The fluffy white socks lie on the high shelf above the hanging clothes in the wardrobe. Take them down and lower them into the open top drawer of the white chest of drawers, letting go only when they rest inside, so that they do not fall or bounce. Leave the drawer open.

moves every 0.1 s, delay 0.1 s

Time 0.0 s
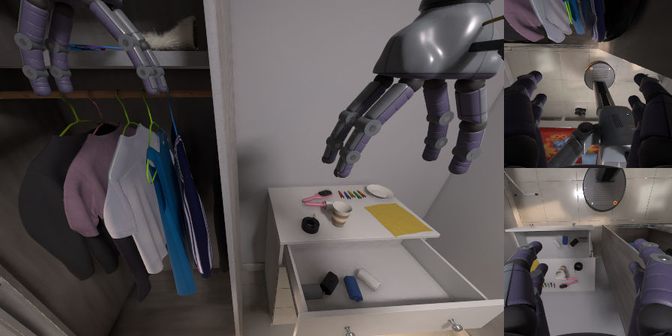C528 R551531310500600500400500496151t522413676i522587676m478587676r478413676e613496228 L433507336500600500600500504151t522588676i522412676m478412676r478588676e393489250

hold
R500498500 L500498500
R500492500e500492500 L500492500e500492500
R500485500e500484500 L500485500e499484500
R500479500e500479500 L500479499e500479500
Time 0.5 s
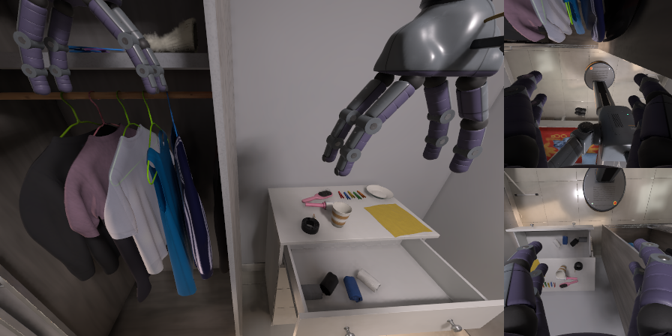C528 R551531310500600500400500496151t522413676i522587676m478587676r478413676e613496228 L433507336500600500600500504151t522588676i522412676m478412676r478588676e393489250

R500475499e499478500 L500474499e503478501
R500475499e499478500 L500474500e503478501
R500478500e500479500 L501479500e500479500
R500479500e500479500 L500480500e499480500
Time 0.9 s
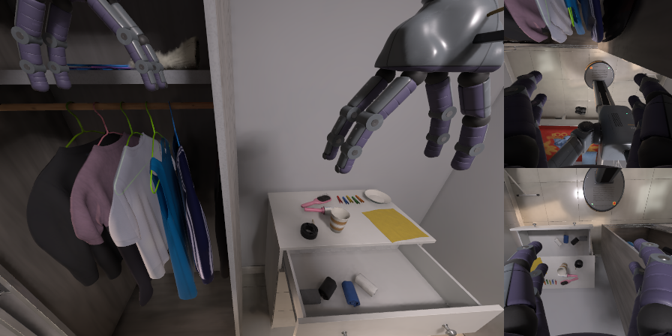C527 R551530310500600500400500496151t522413676i522587676m478587676r478413676e612495228 L434505336500600500600500504151t522588676i522412676m478412676r478588676e394489251

R500479500e500479500 L500479500e500479500
R500479500e500479500 L500479500e500479500
R500480500e500479500 L500480500e500479500
R500480500e500479500 L500480499e500480500
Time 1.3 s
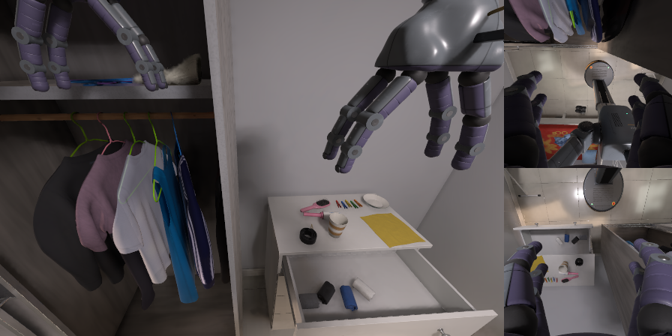C528 R551530310500600500400500496151t522413676i522587676m478587676r478413676e612495228 L434505336500600500600500504151t522588676i522412676m478412676r478588676e394489250

R500483500e501481500 L500483499e498481499
R500489500e503484500 L500489500e497484498
hold
hold
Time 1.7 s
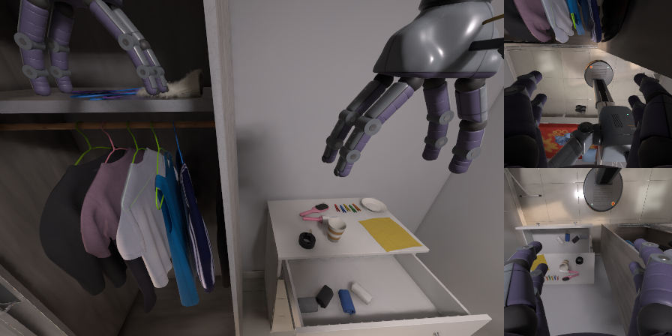C527 R551532310500600500400500496151t522413676i522587676m478587676r478413676e613496228 L434508336500600500600500504151t522588676i522412676m478412676r478588676e393490250

hold
hold
hold
L499499499502503499500t500494500i500506500m500506500r500494500
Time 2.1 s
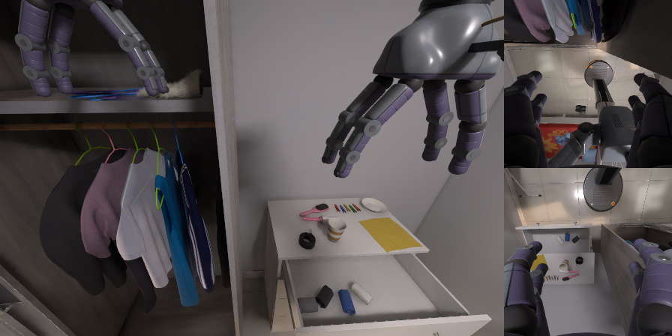C528 R551532310500600500400500496151t522413676i522587676m478587676r478413676e613496228 L434507336500600500600500504151t522588676i522412676m478412676r478588676e393489250

L499499499505507497500t500488500i500512500m500512500r500488500
L498499500507510496500t500489500i500512500m500512500r500488500
R499499499 L497499501508512495500t500491500i500511500m500511500r500489500
L497499504509513494500t500494500i500511500m500511500r500489500
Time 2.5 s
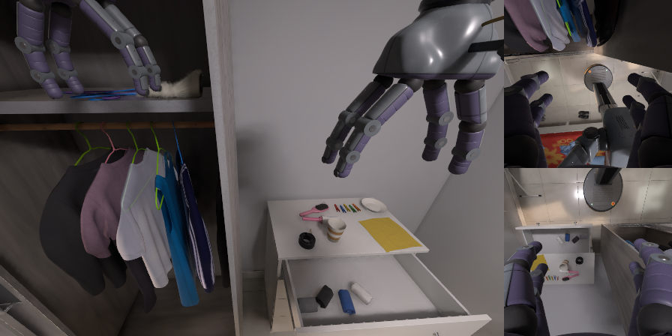C528 R551532310500600500400500496151t522413676i522587676m478587676r478413676e613496228 L433507336506599509599495490129t522575676i522426676m478426676r478574676e387492247

L498499507510514494500t500495500i500511500m500511500r500489500
L498498510510515494500t500495500i500511500m500511500r500489500
L498497512510515494500t500493500i500504500m500504500r500496500
L498497516510514493500t500492500i500504500m500504500r500496500
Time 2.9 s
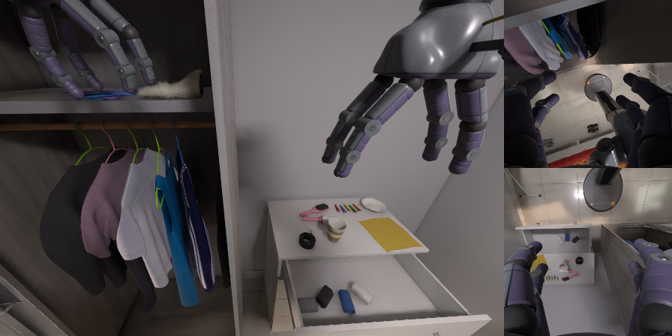C528 R551531310500600500400500496151t522413676i522587676m478587676r478413676e613496228 L433506341519596521594489467109t522567676i522438676m478438676r478562676e380498246

L498497519511514493500t500499500i500501500m500501500r500499500
L498496523511514494500t500495501i500515500m500515500r500485500
L497495527510515494500t500499500i500501500m500501500r500499500
L498494531510515494500t500492500i500509500m500509500r500491500
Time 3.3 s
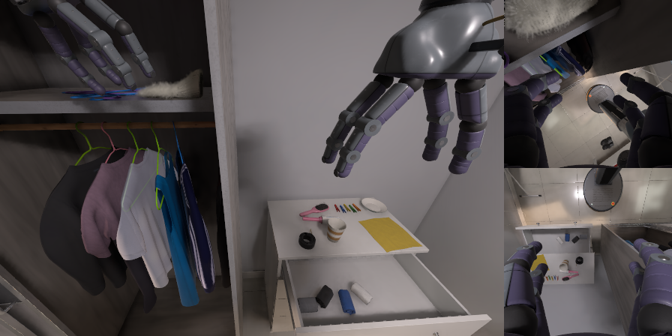C527 R551531310500600500400500496151t522413676i522587676m478587676r478413676e613496228 L433504351534589530582487445096t522561677i522446676m478446676r478554676e376503250

L498495535510514494500t500498499i500494500m500494500r500506500
L499494539511514493500
L498494542511514493500
L497495545511514494500
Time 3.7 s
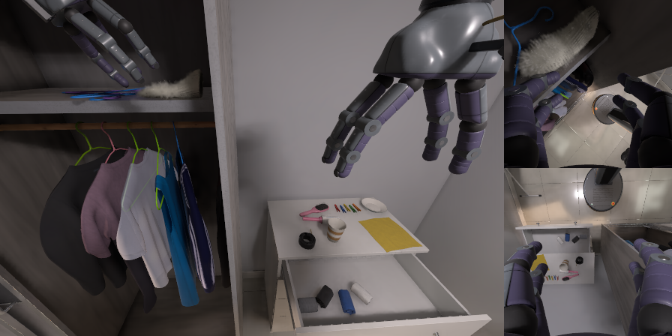C528 R551531310500600500400500496151t522413676i522587676m478587676r478413676e613496228 L432501368549580533566490426098t522559676i522442676m478442676r478559676e378506260

L497495547511514494500
L498496546510514494500
L499498543509513494500
L499499535508511495500
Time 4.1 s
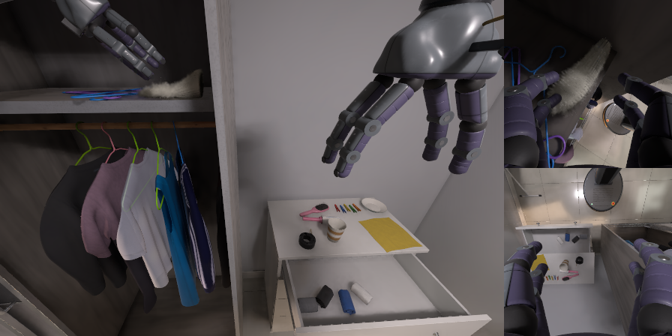C528 R551531310500600500400500496151t522413676i522587676m478587676r478413676e613496228 L432499388563571532548496412099t522559676i522441676m478441676r478559676e387510277

L499500526507508496500
L500499517506506497500e512515524
L499500509504504498500e508517520
L498501504502502499500
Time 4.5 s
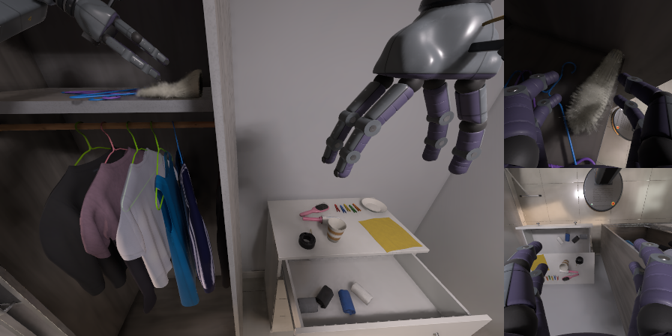C528 R551532310500600500400500496151t522413676i522587676m478587676r478413676e613496228 L432499397570565530538502408099t522559676i522441676m478441676r478559676e393516288

hold
hold
hold
hold
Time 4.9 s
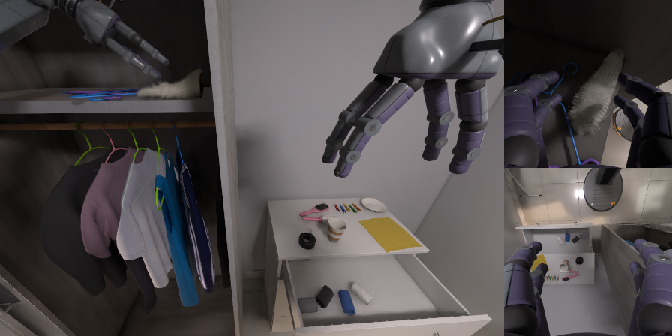C528 R551531310500600500400500496151t522413676i522587676m478587676r478413676e613496228 L432499397570565530538502407099t522559676i522441676m478441676r478559676e394517289

L500500500
L500503499500501499500
L501508497500504499500
L504513496500506500500
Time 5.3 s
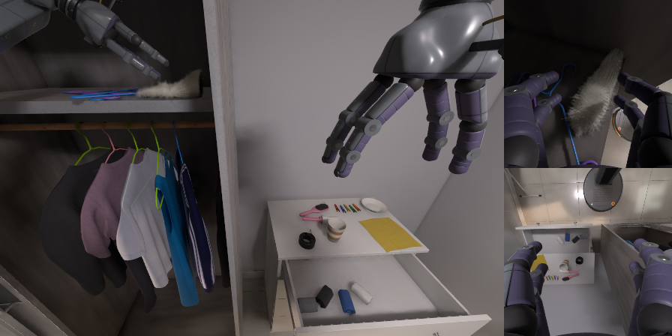C528 R551531310500600500400500496151t522413676i522587676m478587676r478413676e613496228 L432501396571564528535502406099t522559676i522441676m478441676r478559676e393517289

L508518496500506500500
L510519497500505500500
L510516498500504500500
L508512499
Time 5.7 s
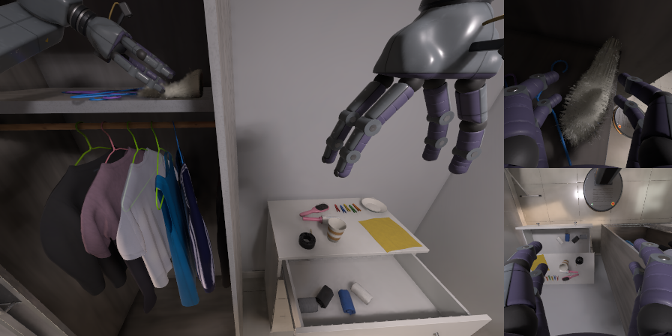C528 R551531310500600500400500496151t522413676i522587676m478587676r478413676e613496228 L436508395573564523528502404099t522559676i522441676m478441676r478559676e389520288

L506510499
L503506499
hold
hold
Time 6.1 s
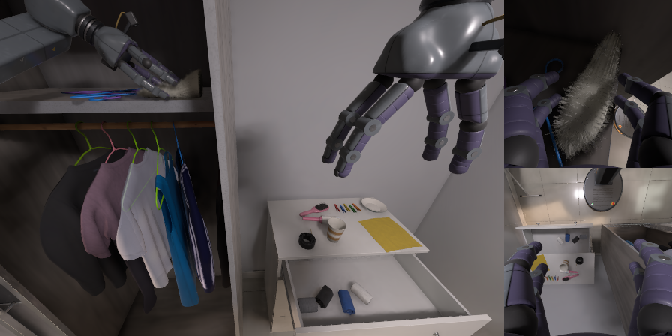C528 R551531310500600500400500496151t522413676i522587676m478587676r478413676e613496228 L438511395573564523528502404099t522559676i522441676m478441676r478559676e387521287

hold
L500500500
Lt500490500i500507500m500507500r500493500
L500501499500501500500t500486500i500511500m500511500r500489500
Li500511500m500511500r500489500
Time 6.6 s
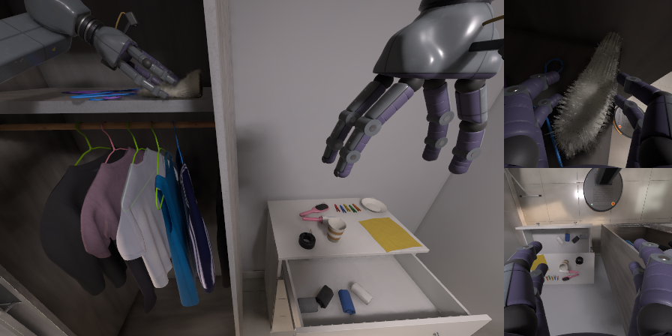C528 R551531310500600500400500496151t522413676i522587676m478587676r478413676e613496228 L437511394574564522527502404085t522551676i522446676m478446676r478555676e386521287

Lt500489500i500511500m500511500r500501500
Lt500489500i500512500m500512500
Lt500489500i500512500m500512500
Lt500488500i500512500m500512500
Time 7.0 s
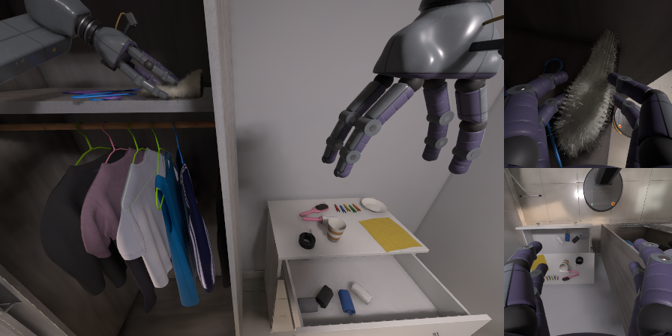C528 R551531310500600500400500496151t522413676i522587676m478587676r478413676e613496228 L437511395574564522527502404059t522538676i522460676m478457677r478555676e387521287

Lt500489500i500513500m500513500
Lt500494500i500506500m500513500
Lt500495499i500506499m500507499
Lm500507499
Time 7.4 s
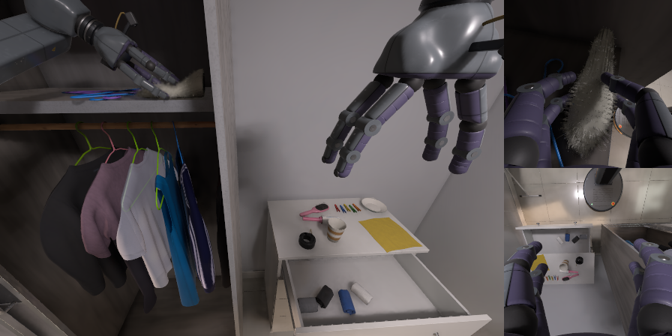C528 R551531310500600500400500496151t522413676i522587676m478587676r478413676e613496228 L437511395574564522527502404040t522530676i522471676m478467677r478556676e387521287

Lt500493498i500509498m500509497r500492500
Lt500489497i500515496m500517495r500483499
Lt500485495i500521493m500523492r500475497
Lt500487496i500517494m500521494r500475497
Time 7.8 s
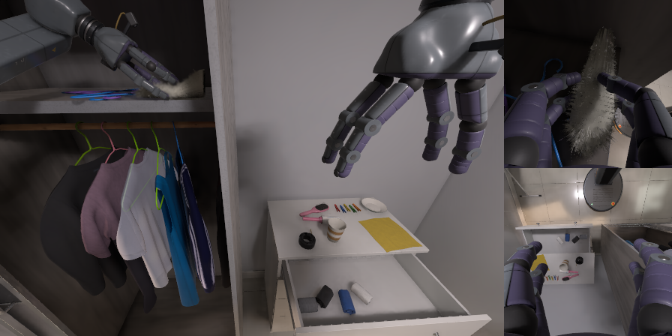C527 R551531310500600500400500496151t522413676i522587676m478587676r478413676e613496228 L438511394574564522527502404014t522519673i522486672m478477674r478553676e387521287

Lt500490497i500511496m500517495r500475496
Li500505499r500475496
Lt500498501i500500502m500508499r500480498
Lt500501502i500496503m500503500r500485498
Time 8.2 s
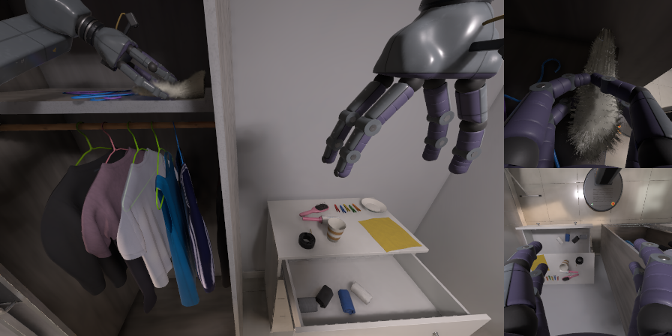C527 R551531310500600500400500496151t522413676i522587676m478587676r478413676e613496229 L438511394574564521527502404000t522512672i522495670m478485672r478550676e386521287

Lt500502502i500494503m500501501r500487499
Lt500503502i500494503m500501501r500489499
Lt500503502i500494503m500501501r500490500
Lt500503501i500495502m500501500r500491499
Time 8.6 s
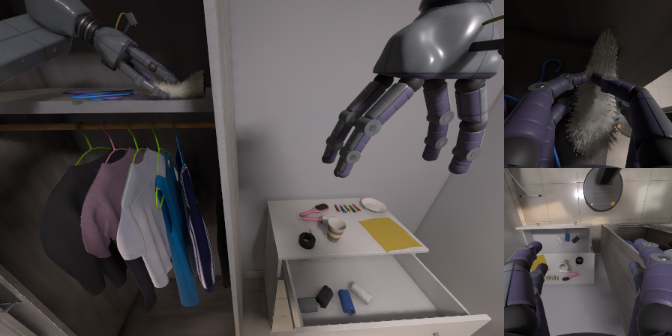C527 R551531310500600500400500496151t522413676i522587676m478587676r478413676e613496228 L438511394574564521527501404007t522514674i522488673m478480676r478552676e387521287

Lt500502501
Lt500502501i500497501m500501499r500492499
L500500502499500500500t500502501r500492500
L500499503497500499500i500498501
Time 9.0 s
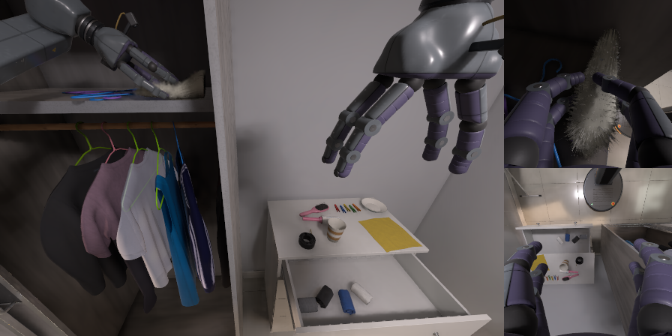C527 R551531310500600500400500496151t522413676i522587676m478587676r478413676e613496228 L437511394574564521527501404013t522516675i522484675m478477676r478553676e387521288

L500499502497500499500m500502500
hold
L500500500i500499500
hold
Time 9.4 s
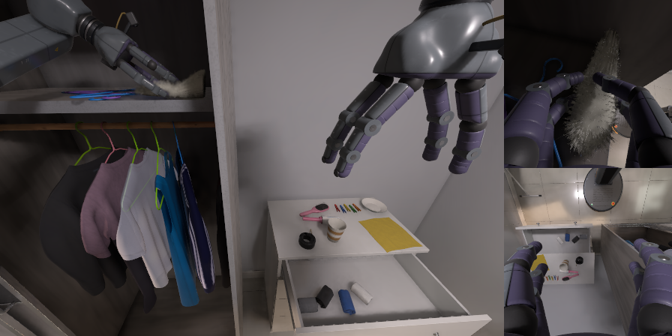C528 R551531310500600500400500496151t522413676i522587676m478587676r478413676e613496228 L437511395574564519527498404014t522516675i522483675m478476676r478551676e389521289

Lr500495499
Lt500502500
Lr500495500
hold
hold
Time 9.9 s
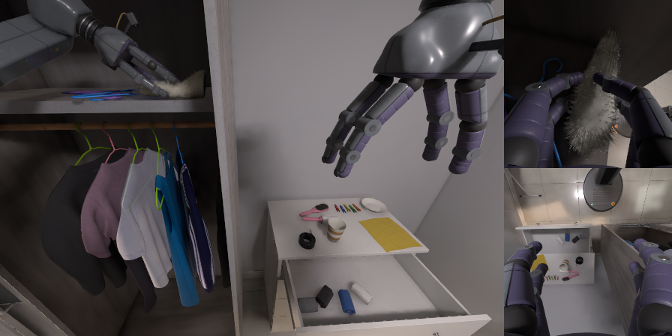C528 R551531310500600500400500496151t522413676i522587676m478587676r478413676e613496228 L437511395574564519527498404016t522518675i522483675m478476677r478551676e389521289

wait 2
Lt500500501i500502501m500499500r500491500
Lm500502499
Lm500503499
Lm500506498r500491500
Lm500507498
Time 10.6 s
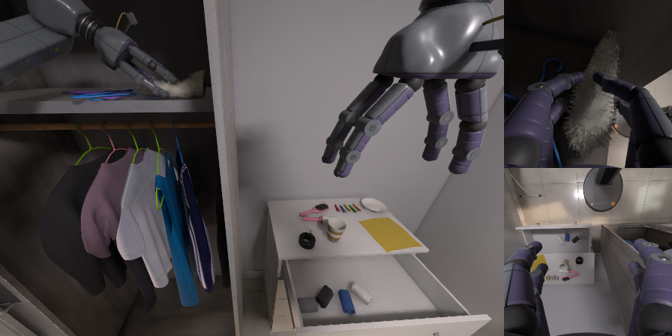C528 R551531310500600500400500496151t522413676i522587676m478587676r478413676e613496228 L437511395574564519527498404013t522517676i522484676m478475676r478548677e389521289

Lm500509498
Lr500491499
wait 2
L500496499500499500500m500508498
L500491498500498500500
L500487497500497500500m500504499
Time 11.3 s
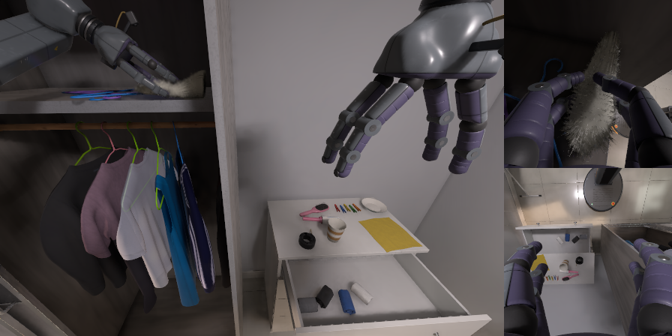C528 R551531310500600500400500496151t522413676i522587676m478587676r478413676e613496228 L437509394574564521528498404013t522517676i522484676m478477676r478547676e389520288

L501485496500497500500m500501499
L501487497500498500500
L501490498500498500500m500502500
L500495499
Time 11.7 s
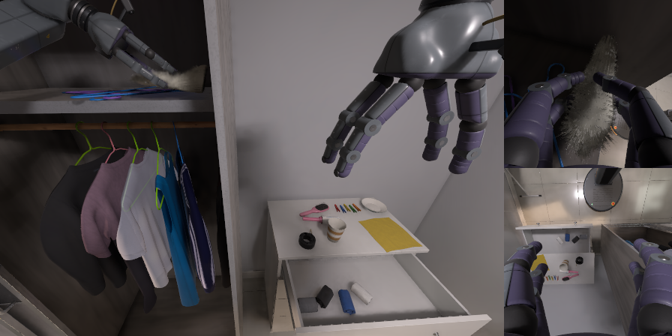C527 R551531310500600500400500496151t522413676i522587676m478587676r478413676e613496228 L438504393573564523532498405013t522517676i522484676m478473677r478546676e390518287

Lm500504499r500492500
hold
hold
Lr500492499
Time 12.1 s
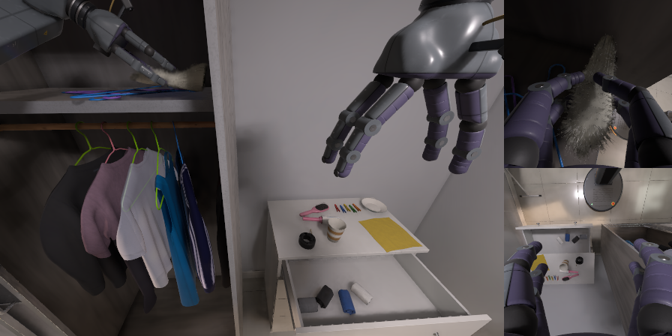C528 R551531310500600500400500496151t522413676i522587676m478587676r478413676e613496228 L437503393573564524532498405013t522517676i522484676m478472677r478544677e390518287

Lr500491499
R499501499500499500500t500506500i500494500m500494500r500506500 L501499497
R493504498501495502500t500512500i500488500m500488500r500512500 L502496491500501500500
R486507497502491504500t500511500i500489500m500489500r500511500 L503494482
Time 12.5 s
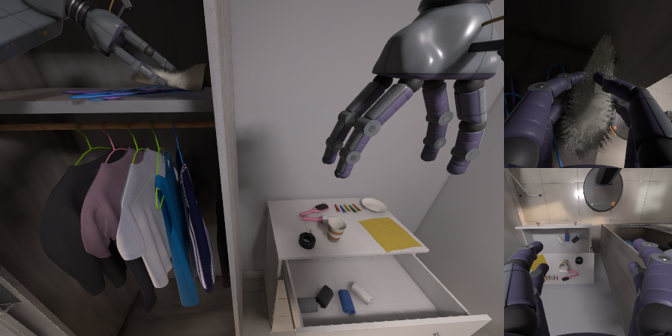C528 R550532310499600500400499492142t522419676i522581676m478581676r478419676e613496228 L438503392573564523532498405013t522517676i522484676m478472677r478543677e389517286

R481509496503487505500t500509500i500489500m500489500r500511500 L503494470500502500500e478501480
R479510495504484505500t500506500i500489500m500489500r500511500 L501498459500504500500r500492499e471506474
R479510495504484506500t500505500i500489500m500489500r500511500 L499506452500505500500e466510468
R479510495504484507500t500505500i500489500m500489500r500511500 L499515449500506500500e465516466
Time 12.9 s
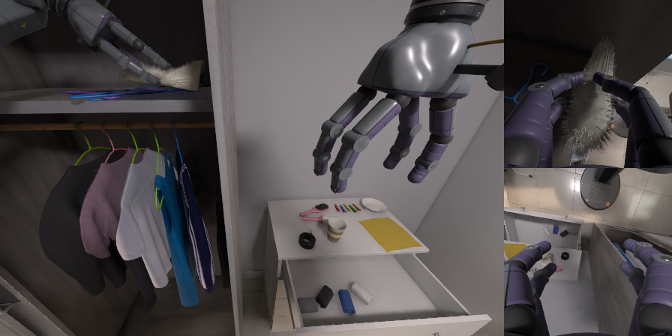C528 R541537309491599505405492470118t522429676i522567676m478567676r478433676e617500231 L439503376574564520527499404013t522517676i522484676m478472677r478543677e376520274

R481510495504483507500t500507500i500489500m500489500r500511500 L501523451499507500500
R482509497504483506500t500508500i500490500m500490500r500510500 L503529455499507500500
R483508498504484506500t500509500i500496500m500496500r500504500 L507533457499507500500
R483508498504484507500t500509500i500497500m500497500r500503500 L510535459499507500500
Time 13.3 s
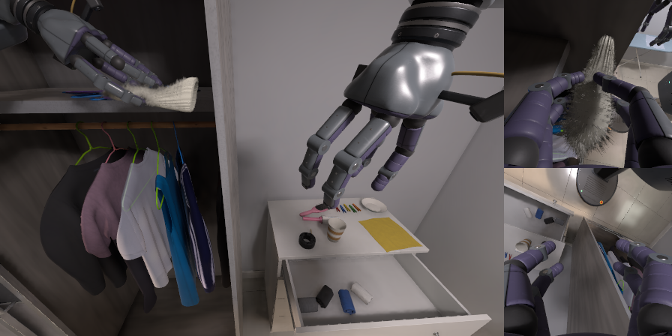C528 R532541307480598507417487447097t522439676i522555676m478555676r478445676e622505234 L440515355575564514519499402013t522517676i522484676m478472677r478543677e363529260

R482508498503484507500t500498500 L514536461499507500500
R481509499503484506500t500506500i500483499m500483499r500517499 L519536463499507500500
R479510500504484506500t500503500i500499500m500499500r500501500 L523536466499507500500
R477510501504483507500t500505500 L527535469499506500500
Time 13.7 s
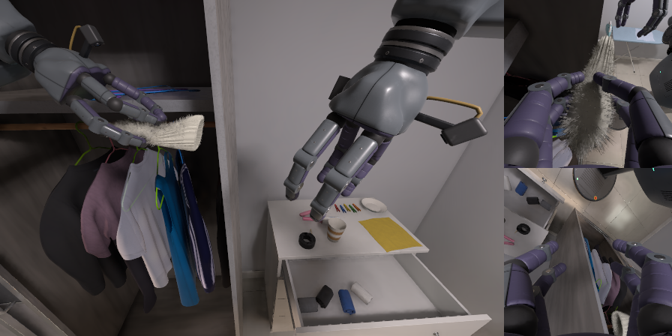C527 R523544307470595506434484427082t522445676i522546676m478546676r478454676e624508238 L448530338576564506509499400013t522517676i522484676m478472677r478543677e356539250

R474512503504483507500 L532534472499505500500
R471513504504484506500 L535532474499505500500
R469514505503485506500 L538529476499505500500e498508500
R467515505503485506500e493497523 L537525479499504500500e499505504
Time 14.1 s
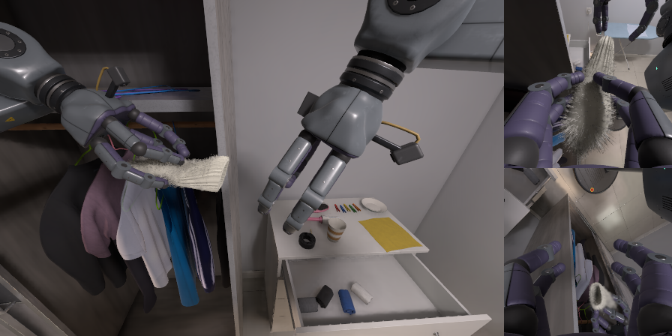C528 R510550308460592502456483412088t522446676i522553676m478553676r478447676e622506246 L463544325576564501502498400013t522517676i522484676m478472677r478542677e354544247

R469515505503487506500 L534521484500503500500
R473513505503490505500 L529516488500503499500
R479509504502492504500 L523511491
R485506502502495503500 L516507493500501500500
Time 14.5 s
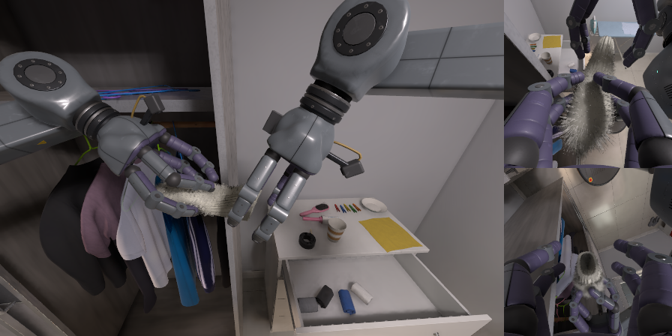C528 R498555310454589498473484405088t522446676i522553676m478553676r478447676e618504254 L476552319577564497498498400013t522517676i522484676m478472677r478542677e354544249

R493503501501498502500 L508503496
R498501499
hold
hold
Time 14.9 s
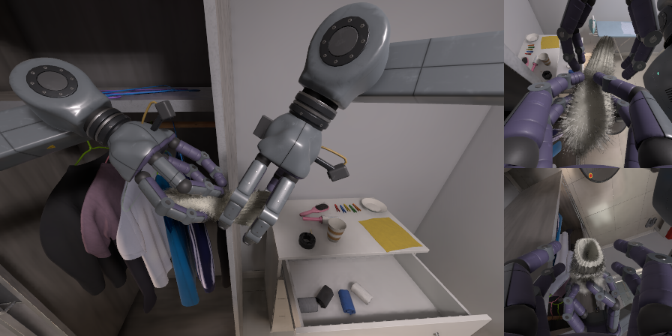C528 R496556310453588498475485404088t522446676i522553676m478553676r478447676e617504255 L478553318576564497498498400013t522517676i522484676m478472677r478542677e355543250

R500501500503501499500t500505500i500495500m500495500r500505500
R499502500506502499500t500511500i500489500m500489500r500511500
R499502500506502499500t500511500i500488500m500488500r500512500
R500501499504501499500t500512500i500488500m500488500r500512500
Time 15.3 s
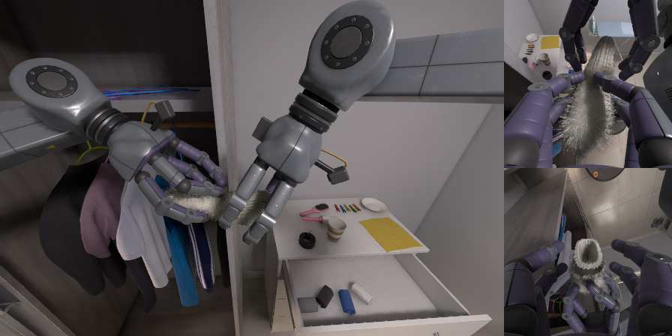C528 R496557311454589504473491404070t522455677i522545676m478545676r478455676e617503253 L478553318576564497498498400013t522517676i522484676m478472677r478542677e355543250

R500500500503501499500t500512500i500488500m500488500r500512500
R500500500t500513500i500487500m500487500r500513500
R500500500500500500500t500513499i500487499m500487499r500513499
Rt500514499i500487499m500487499r500514499
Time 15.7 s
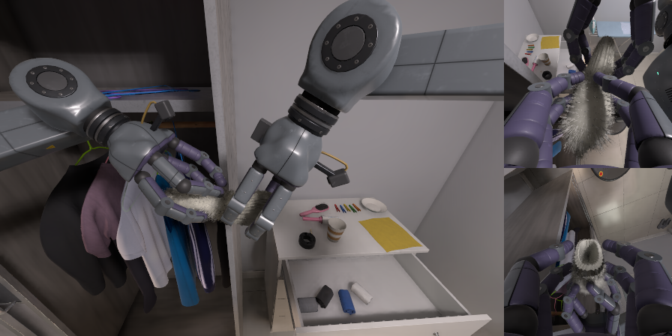C528 R496557311455589507472494404040t522471676i522530676m478533677r478467677e617503252 L478553318576564497498498400013t522517676i522484676m478472677r478542677e355543250

Rt500513499i500487499m500490499r500502499
Rt500503499i500495499m500492498r500508498
Rt500508497i500487496m500482495r500519495
Rt500513494i500480492m500474491r500528491
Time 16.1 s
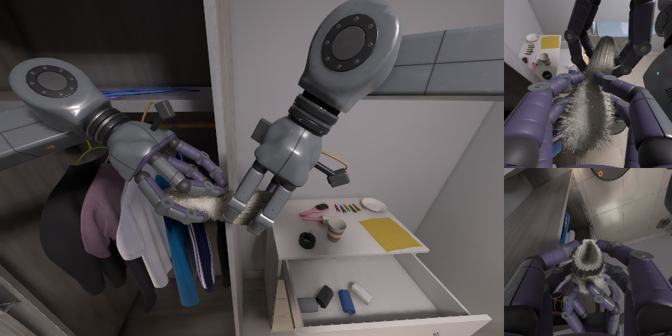C528 R496557311455589507472493404023t522479675i522521675m478529676r478470676e617503252 L478553318576564497498498400013t522517676i522484676m478471677r478542677e355543250

Rt500514495i500480492m500474491r500527491
Rt500511496
Rm500479493r500521493
R501500500t500508497i500489496m500480493r500521493
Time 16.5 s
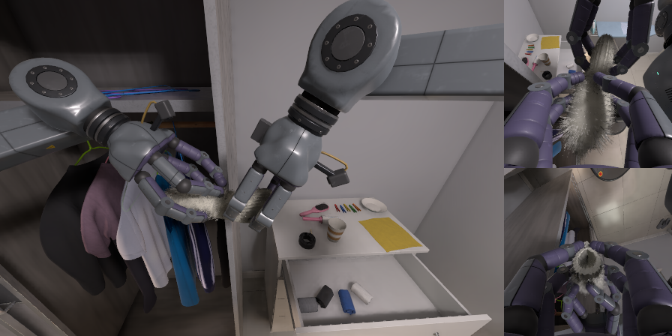C528 R496557311455589507472493404004t522487673i522511672m478521675r478479675e617503252 L478553318576564497498498400013t522517676i522484676m478471677r478542677e355543250

Rt500508497m500480493
Ri500489496
Rt500508497i500488496r500520493
Rt500509497m500480493
Rr500520492
Ri500488495m500480492r500521492
Rt500510496i500487494m500479492
Rr500521492
Lt500510500i500489500m500502499r500482499
Rm500480492 Lt500521500i500481500m500493499r500489499
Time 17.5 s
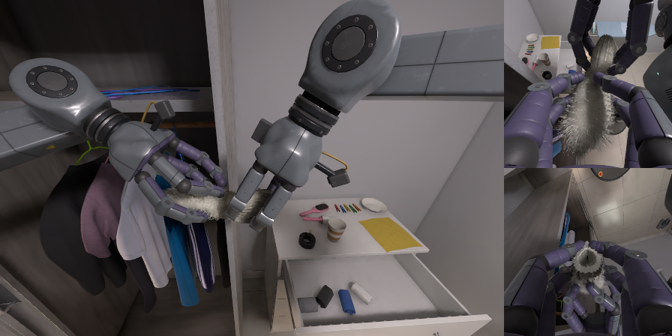C528 R496557311455589507472493404003t522488674i522511673m478519675r478480675e617503252 L478553318576564497498498400014t522517676i522484676m478471677r478542677e355543250

Ri500488495m500481493r500520493 Lt500532499i500474500m500484498r500498499
Rt500508497r500519493 Lt500529499i500472500m500476497r500511499
Ri500489496m500482493 Lt500518500i500478500m500475497r500516499
Rm500483493r500519493 Lt500507500i500486499m500481497r500516498
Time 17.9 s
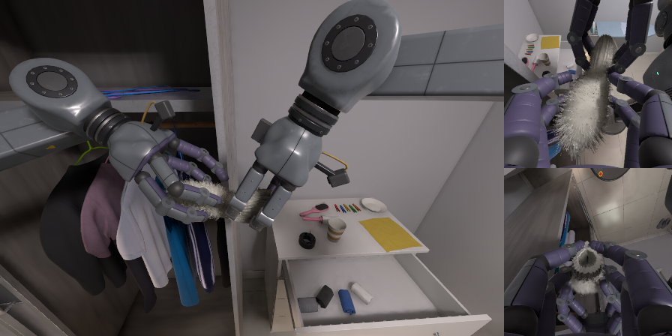C528 R496557311455589507472493404003t522488674i522511673m478519675r478480676e617503252 L478553318576564497498498400078t522552675i522455677m478451675r478545676e355543250

Rt500507497i500490496m500484494r500517494 Lt500501501m500496501r500510499
Rt500506498i500491497m500485495 Lm500505502r500503500
Ri500492497m500486495r500515495
Rt500505498i500493497m500487495r500515495 Lr500498501
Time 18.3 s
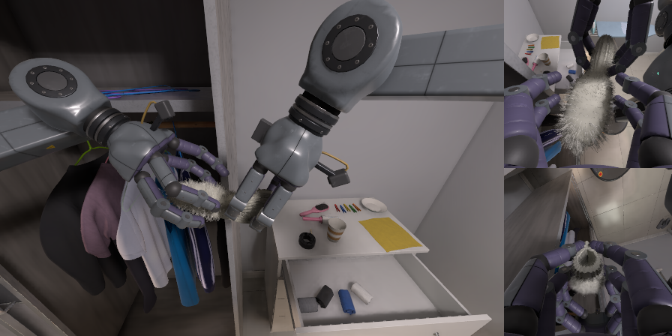C528 R496557311455589507472493404004t522488674i522511673m478519676r478480676e617503252 L478553318576564497498498400090t522555676i522445676m478442676r478556676e355543250

Rt500505498i500494498m500488496r500513496 Lm500502500
Rt500504499i500496499m500489496r500512496 Lr500499500
R501500500t500503499m500490497r500511496
R508503498i500497499m500490497r500511497
R518507497t500502499i500498499m500491497r500510497
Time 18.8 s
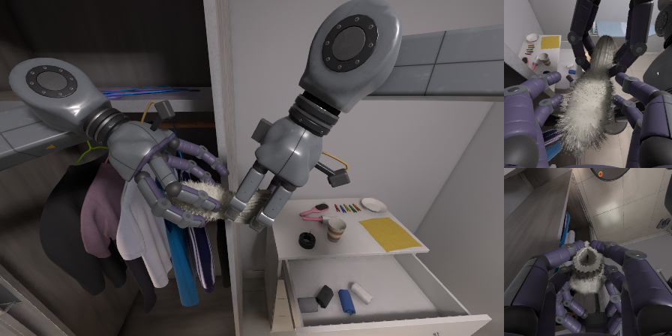C528 R496557311455589507472493404006t522487675i522512674m478521676r478478677e619504251 L478553318576564497498498400090t522555676i522445676m478445676r478555676e355543250

R529512496500502500500m500491497r500509497
R537517497499504500500t500501499i500498499m500491497r500509497
R543522499499506500500t500503499i500496499m500489497r500511497e531543488
R546525502499508499500t500505499i500494498m500487496r500514496e532553489
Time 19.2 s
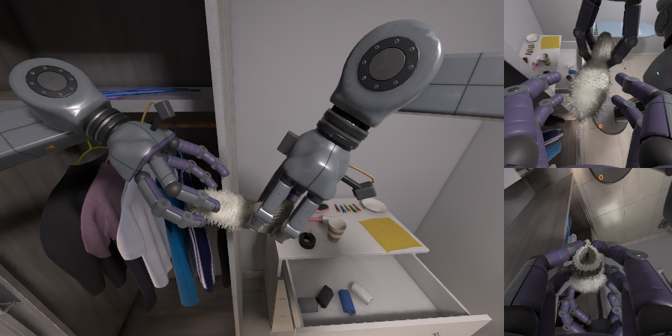C528 R510564309455589508468493405010t522486675i522515675m478523677r478476677e631519246 L478553318577564497498498400090t522555676i522445676m478445676r478555676e355543250

R542526504499509498500t500507497i500490496m500483494r500517494
R537526506499510498500
R532525507499510498500t500505498i500493497m500486495r500514495
R527522507499509498500t500503499i500496499m500488496r500512496
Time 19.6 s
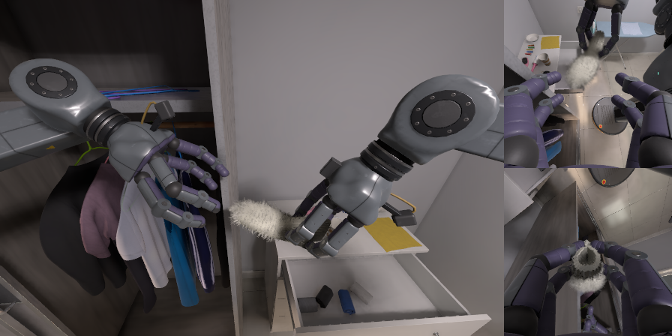C528 R527575311456589513456492411005t522488674i522512674m478522676r478478677e641546243 L478553318576564497498498400090t522555676i522445676m478445676r478555676e354543250

R524520506500509498500
R525521507499510498500e500561505
R528524509499511498500t500503499m500489497e496558498
R532527510499513497500i500496499r500511497e494551489
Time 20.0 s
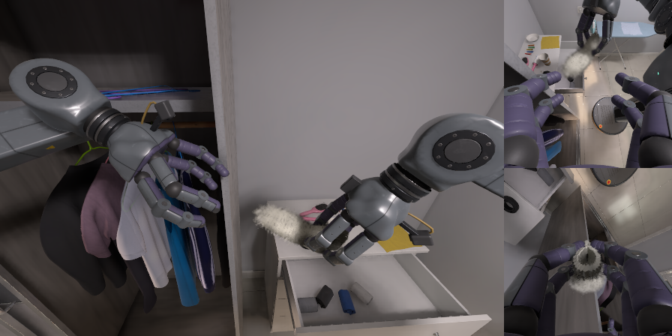C528 R538585315459589518444491418007t522487675i522513675m478522677r478477677e641575244 L478553318576564497498498400090t522555676i522445676m478445676r478555676e355543250

R534530511499515497500m500489497
R537532513498517498500t500502499i500497499m500490497r500510497
R538535515498518498500i500497499r500510497
R538536515499518497500t500501500i500498499m500491497r500509497
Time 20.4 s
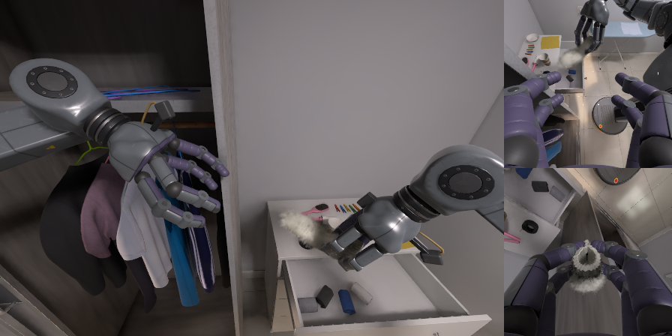C528 R554598320465590525427490433009t522486675i522514675m478523677r478477677e635598236 L478553318576564497498498400090t522555676i522445676m478445676r478555676e355543250

R537536515499518497500t500502499i500497499m500490497r500510497
R537537516498519498500t500503499i500496499m500489497r500511497
R537537516498519498500i500495498
R537537515499518497500t500504499i500494498m500487496r500513496
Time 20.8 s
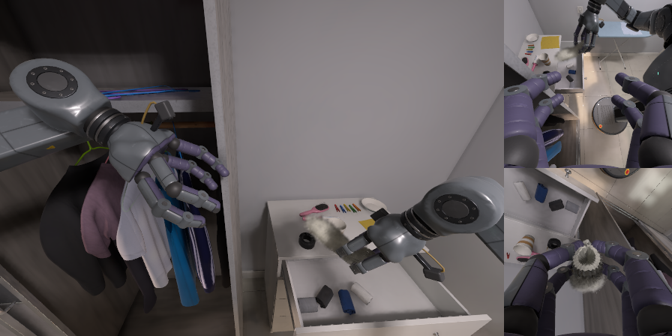C528 R570614327474592531411490455011t522485676i522516676m478524677r478476677e629609225 L478553318576564497498498400090t522555676i522445676m478445676r478555676e355543250

R537536516499519497500
R537537516499519498500m500488496r500512496
R537537516499518498500i500496499
R537537515499518498500t500502499i500497499m500490497r500510497
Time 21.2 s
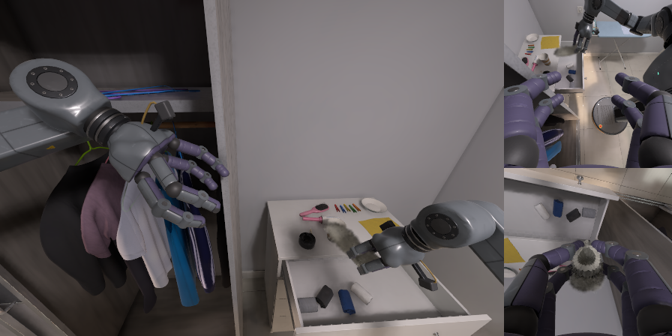C528 R586631334486593534402492481010t522486676i522515675m478524677r478476677e626612218 L478553318576564497498498400090t522555676i522445676m478445676r478555676e355543250

R536537515499518498500m500491497
R536538515499518498500i500498499r500509497
R536537515499517499500i500497499m500490497r500510497
R536537514499517499500t500504499i500494498m500488497r500512497
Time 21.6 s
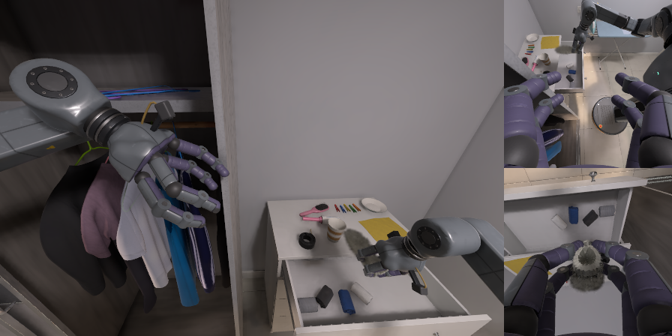C528 R602647340496594535401493508012t522485676i522516676m478525677r478475677e624615217 L478553318576564497498498400090t522555676i522445676m478445676r478555676e355543250

R537538514500517498500t500505498i500492497m500486496r500514496e499502503
R537538514500516498500
R537537514499516498500i500494498m500487496r500512496
R536537514499516498500i500495498m500488496
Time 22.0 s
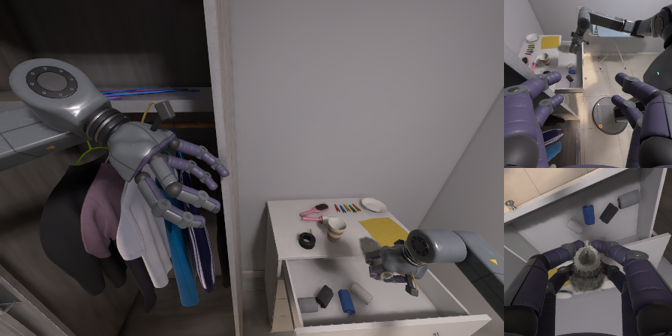C528 R618664346506594533405495532009t522486675i522515675m478524677r478476677e623616220 L478553318576564497498498400090t522555676i522445676m478445676r478555676e355543250

R536537514500515498500t500503499
R537538513500514499500i500496499
R538537512500513499500
R537537512500513498500
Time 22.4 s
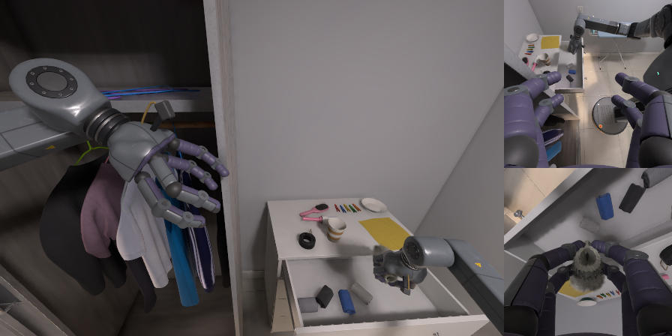C528 R634681352514595529414497552010t522486676i522515675m478524677r478476677e621620227 L478553318576564497498498400090t522555676i522445676m478445676r478555676e355543250

R537538512500513498500m500489497r500511497
R537538512499512499500t500503499
R537538512500510499500r500510497
R537538512500509499500t500502499i500496499m500490497
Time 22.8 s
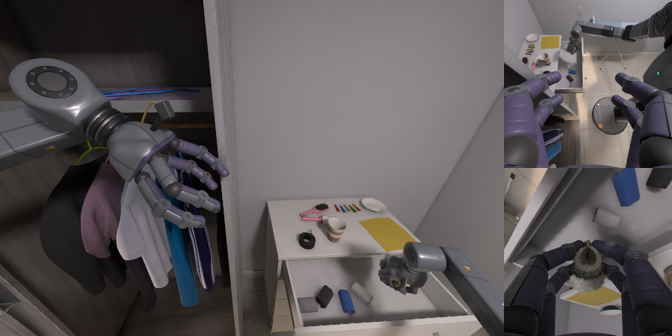C528 R650698357520595524425499566010t522486676i522515676m478524677r478476677e618623238 L478553318576564497498498400090t522555676i522445676m478445676r478555676e355543250

R536539512500508499500i500497499r500510497
R536538512500507499500e495497535
R533535510500506498500t500503499i500496498e497493535
R529530509501504498500t500504498i500494497m500488496r500512496e497490533
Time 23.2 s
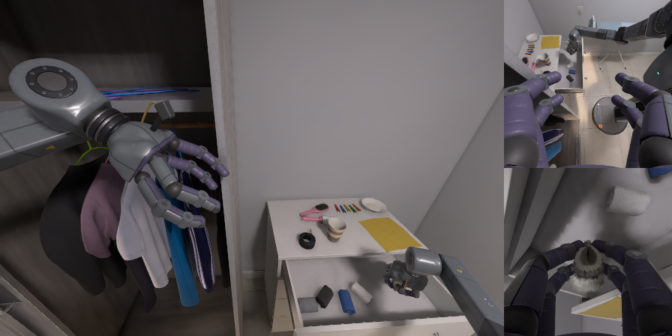C528 R666715362523595521433500574012t522485676i522516676m478524677r478476677e615623254 L478553318576564497498498400090t522555676i522445676m478445676r478555676e355543250

R523524507501502499500m500487496e496491530
R519517505t500505499i500493498r500513496
R512510503t500506498i500491497m500484495r500516495
Rt500507497i500490496m500483494r500517494
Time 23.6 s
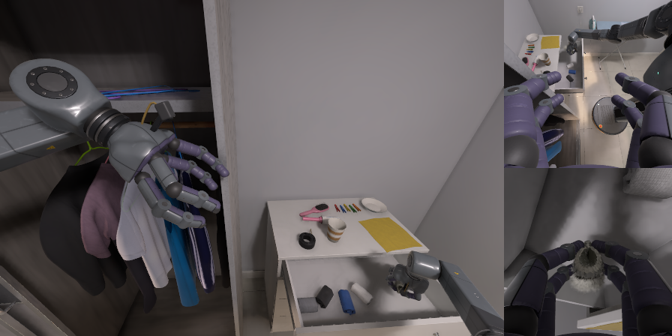C528 R674725365524595520435500576010t522486676i522515675m478524677r478476677e613619265 L478553318576564497498498400090t522555676i522445676m478445676r478555676e354543250

R502500499t500505498i500492497m500485495r500515495
Rt500503499i500496499m500488496r500512496
hold
Ri500497499m500489497r500511497
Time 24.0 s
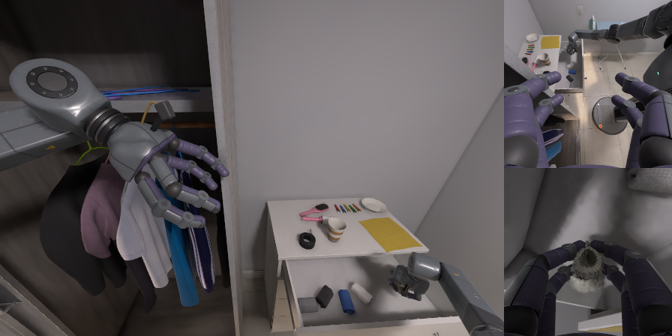C528 R675726365524595521435500576008t522487675i522513675m478523677r478477677e613619266 L478553318576564497498498400090t522555676i522445676m478445676r478555676e355543250

Rt500502499i500497499m500490497r500510497
R500502500i500498499m500491497r500509497 L500502500
R500508500t500501499m500491497r500509497e500509500 L500509500e500510501
R500516500t500502499e501518499 L500517500e500519501
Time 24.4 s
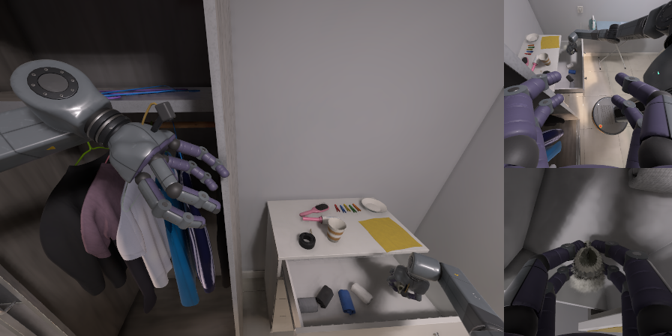C527 R675726365524595521435500576011t522485675i522515675m478524677r478476677e613619266 L478553318576564497498498400090t522555676i522445676m478445676r478555676e355544250

R500522500t500504499i500494498m500487496r500513496e500522500 L500523500e500523500
R500525501t500507497i500490496m500483494r500517494e498520503 L500524500e499522499
R500524500t500508497i500489496m500482494r500518494e498520503 L500524500e499521499
R500520500i500491497m500484495r500516495e500520500 L499520500e500520500
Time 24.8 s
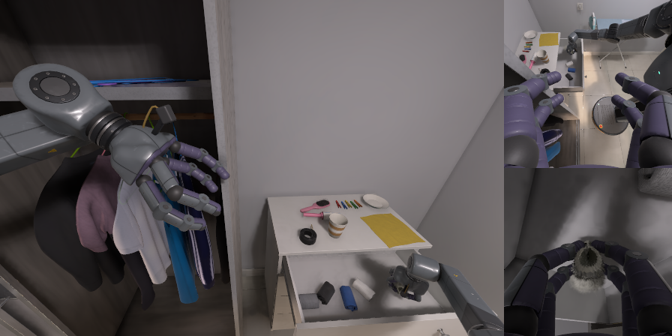C528 R675728365524595521435500576007t522487675i522513674m478522677r478477677e612619267 L478555318576564497498498400090t522555676i522445676m478445676r478555676e354544249

R500514499t500505498e503520495 L499514499e501518501
Rt500504499i500495498m500487496r500513496e503514494 L500506499e501511501
Rt500503499i500496498m500488496r500512496
Rt500502500i500497499m500489497r500511497
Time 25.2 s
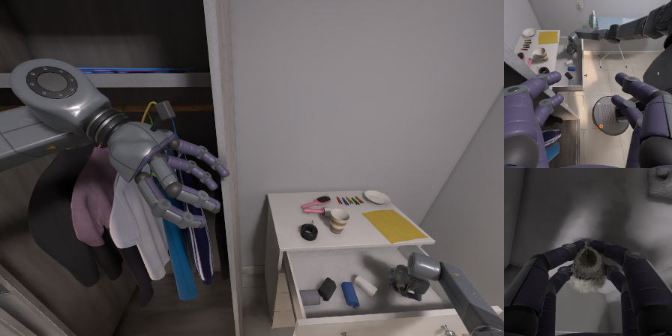C528 R675725365524595521435500576006t522487675i522513674m478522677r478477677e613620265 L478553318576564497498498400090t522555676i522445676m478445676r478555676e355544250

Rt500502499i500498499m500490497r500510497
Rt500501499m500491497
Ri500498499r500509497
R500501500
R500503500t500505499i500494498m500487496r500513496
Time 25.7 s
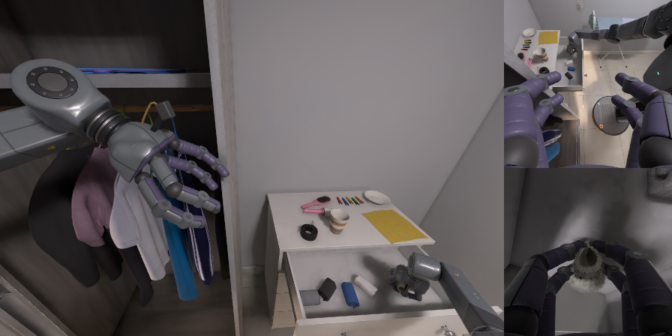C528 R675726365524595521435500576011t522485675i522515675m478524677r478476677e613620265 L478553318576564497498498400090t522555676i522445676m478445676r478555676e355544250

R500505500t500508497i500490496m500483494r500517494
R500506500i500488496m500482494r500519494e501496505
R500505501t500506498i500491497m500484495r500516495e502496505
R501505500t500503499i500494499m500487496r500513496e500498504
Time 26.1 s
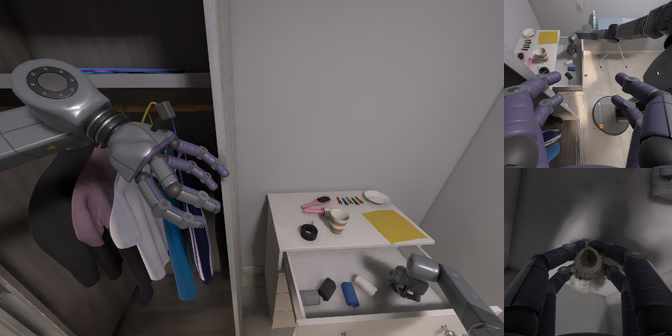C528 R675728365524595521435500576005t522488675i522512674m478522677r478478677e613618267 L478553318576564497498498400090t522555676i522445676m478445676r478555676e355544250

R499506500t500502499i500497499m500489496r500511496e497500504
R499505500t500501499i500498499m500490497r500510497
R500505500t500501500i500499500m500492498r500508498
R500506499i500498499m500491497r500509497
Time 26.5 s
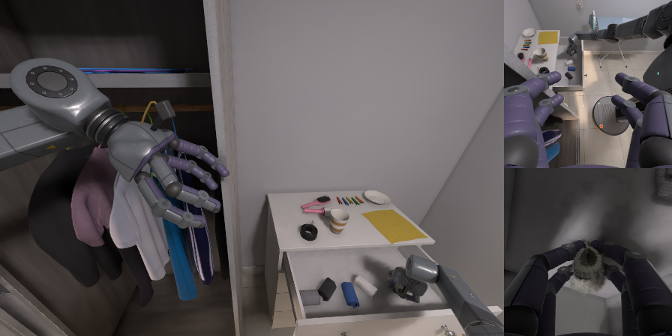C528 R675730365524595521435500576009t522486675i522514675m478523677r478476677e612618270 L478553318576564497498498400090t522555676i522445676m478445676r478555676e355544250

R500500500t500503499i500495498m500488496r500512496
hold
R501501500
hold
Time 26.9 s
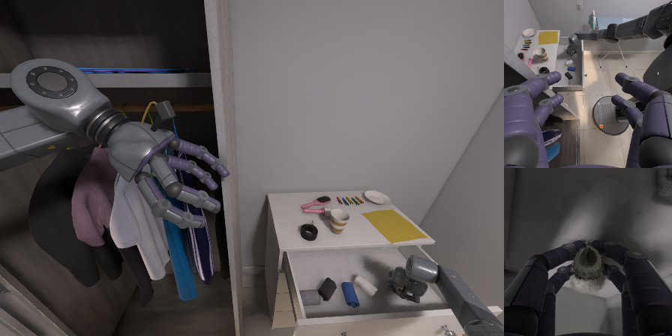C528 R675730365524595521435500576009t522486675i522514675m478523677r478476677e612618269 L478553318576564497498498400090t522555676i522445676m478445676r478555676e354544250

hold
hold
Ri500496499m500489497r500512497
Rt500495500i500504500m500497498r500504498
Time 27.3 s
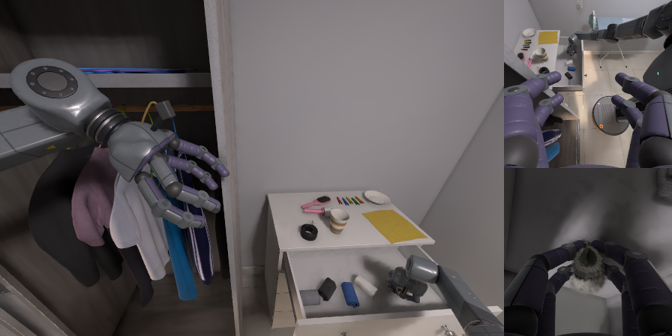C528 R675730365524595521435500576009t522486675i522514675m478523677r478476677e612618269 L478553318576564497498498400090t522555676i522445676m478445676r478555676e355544250

Rt500477502i500522502m500514500r500487500
R500500499t500467501i500534501m500526499r500474499
Rt500470500i500533500m500525498r500475498
Rt500478498i500528498r500482498
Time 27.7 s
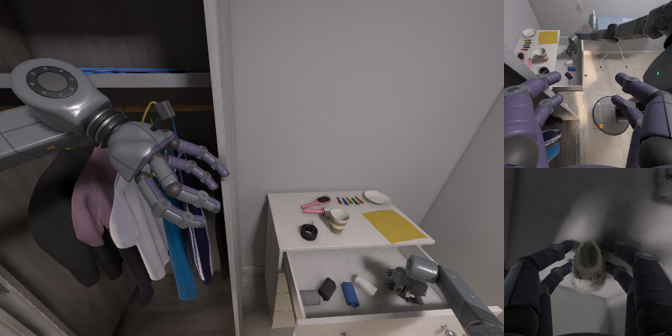C527 R675730365524595521435500576068t522455677i522542676m478546677r478454677e613618269 L478553318576564497498498400090t522555676i522445676m478445676r478555676e355544250

Rt500492499i500520498m500507499r500493499
Ri500513498
Rt500502500i500499500
Ri500493501
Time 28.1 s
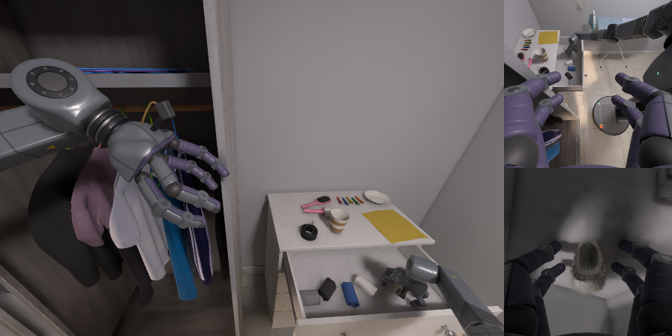C528 R675730365524595521435500576094t522447675i522561674m478552676r478447676e612618269 L478553318576564497498498400090t522555676i522445676m478445676r478555676e354544250

Ri500492501
Ri500495501
Rr500501500
R500496500
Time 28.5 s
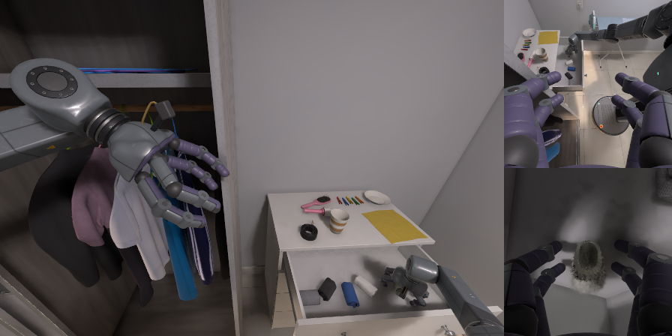C528 R675730365524595521435500576086t522448675i522553676m478552676r478447676e612618269 L478553318576564497498498400090t522555676i522445676m478445676r478555676e355544250

R500490500i500498500
R500482500i500499500
R500474499
R500464498
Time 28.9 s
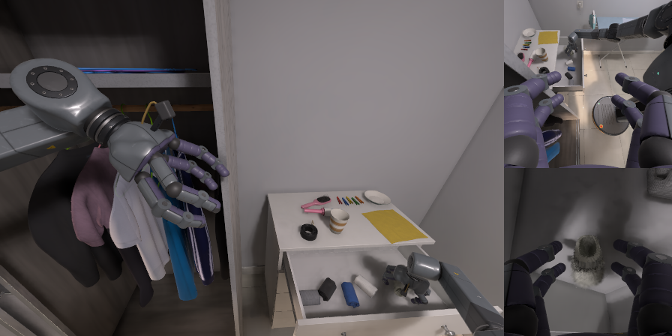C528 R675723365525595521435500576085t522448675i522552676m478552676r478448676e616618263 L478553318576564497498498400090t522555676i522445676m478445676r478555676e355544250

R498458499
R498455499
R497454498
R497454497e514488483
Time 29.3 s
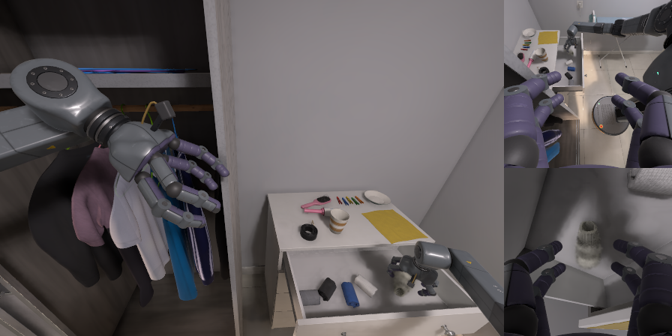C528 R674703364525595521435500576085t522448675i522552676m478552676r478448676e624613253 L478553318576564497498498400090t522555676i522445676m478445676r478555676e355544250

R497455497
R497460497
R497466498
R498473498
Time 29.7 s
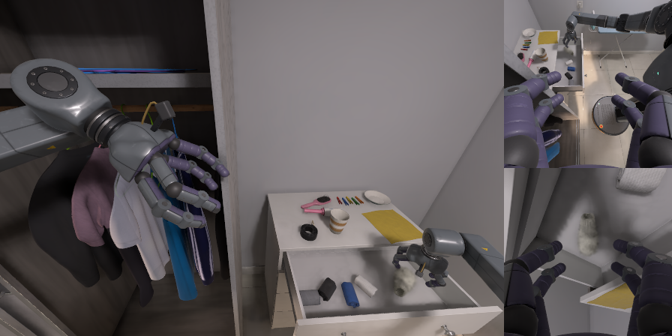C528 R673686363525595521435500576085t522448675i522552676m478552676r478448676e629607247 L478553318576564497498498400090t522555676i522445676m478445676r478555676e355544250

R499480499
R499489499
R499496500
hold
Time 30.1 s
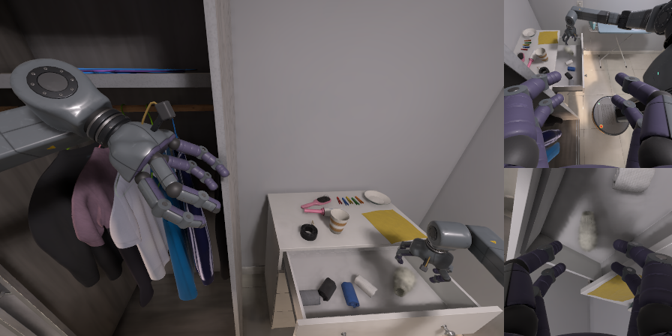C528 R672680362524595521435500576085t522448675i522552676m478552676r478448676e631605246 L478553318576564497498498400090t522555676i522445676m478445676r478555676e355544250

hold
hold
hold
hold
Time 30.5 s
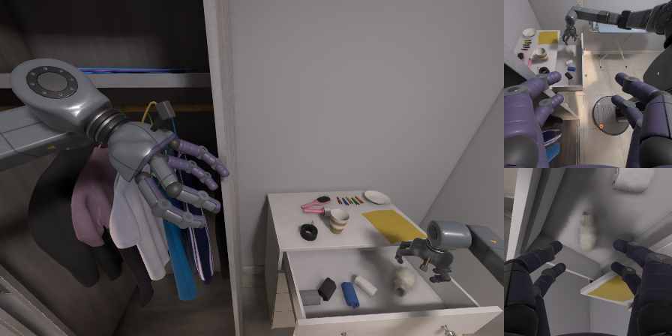C528 R672680362524595521435500576085t522448675i522552676m478552676r478448676e631605246 L478553318576564497498498400090t522555676i522445676m478445676r478555676e355544250

hold
hold
hold
hold
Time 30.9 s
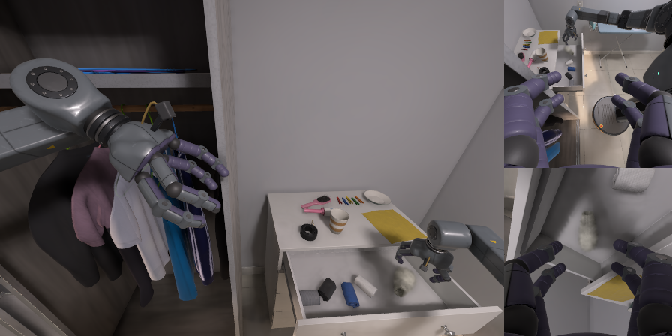C528 R672680362524595521435500576085t522448675i522552676m478552676r478448676e631605246 L478553318576564497498498400090t522555676i522445676m478445676r478555676e355544250

done
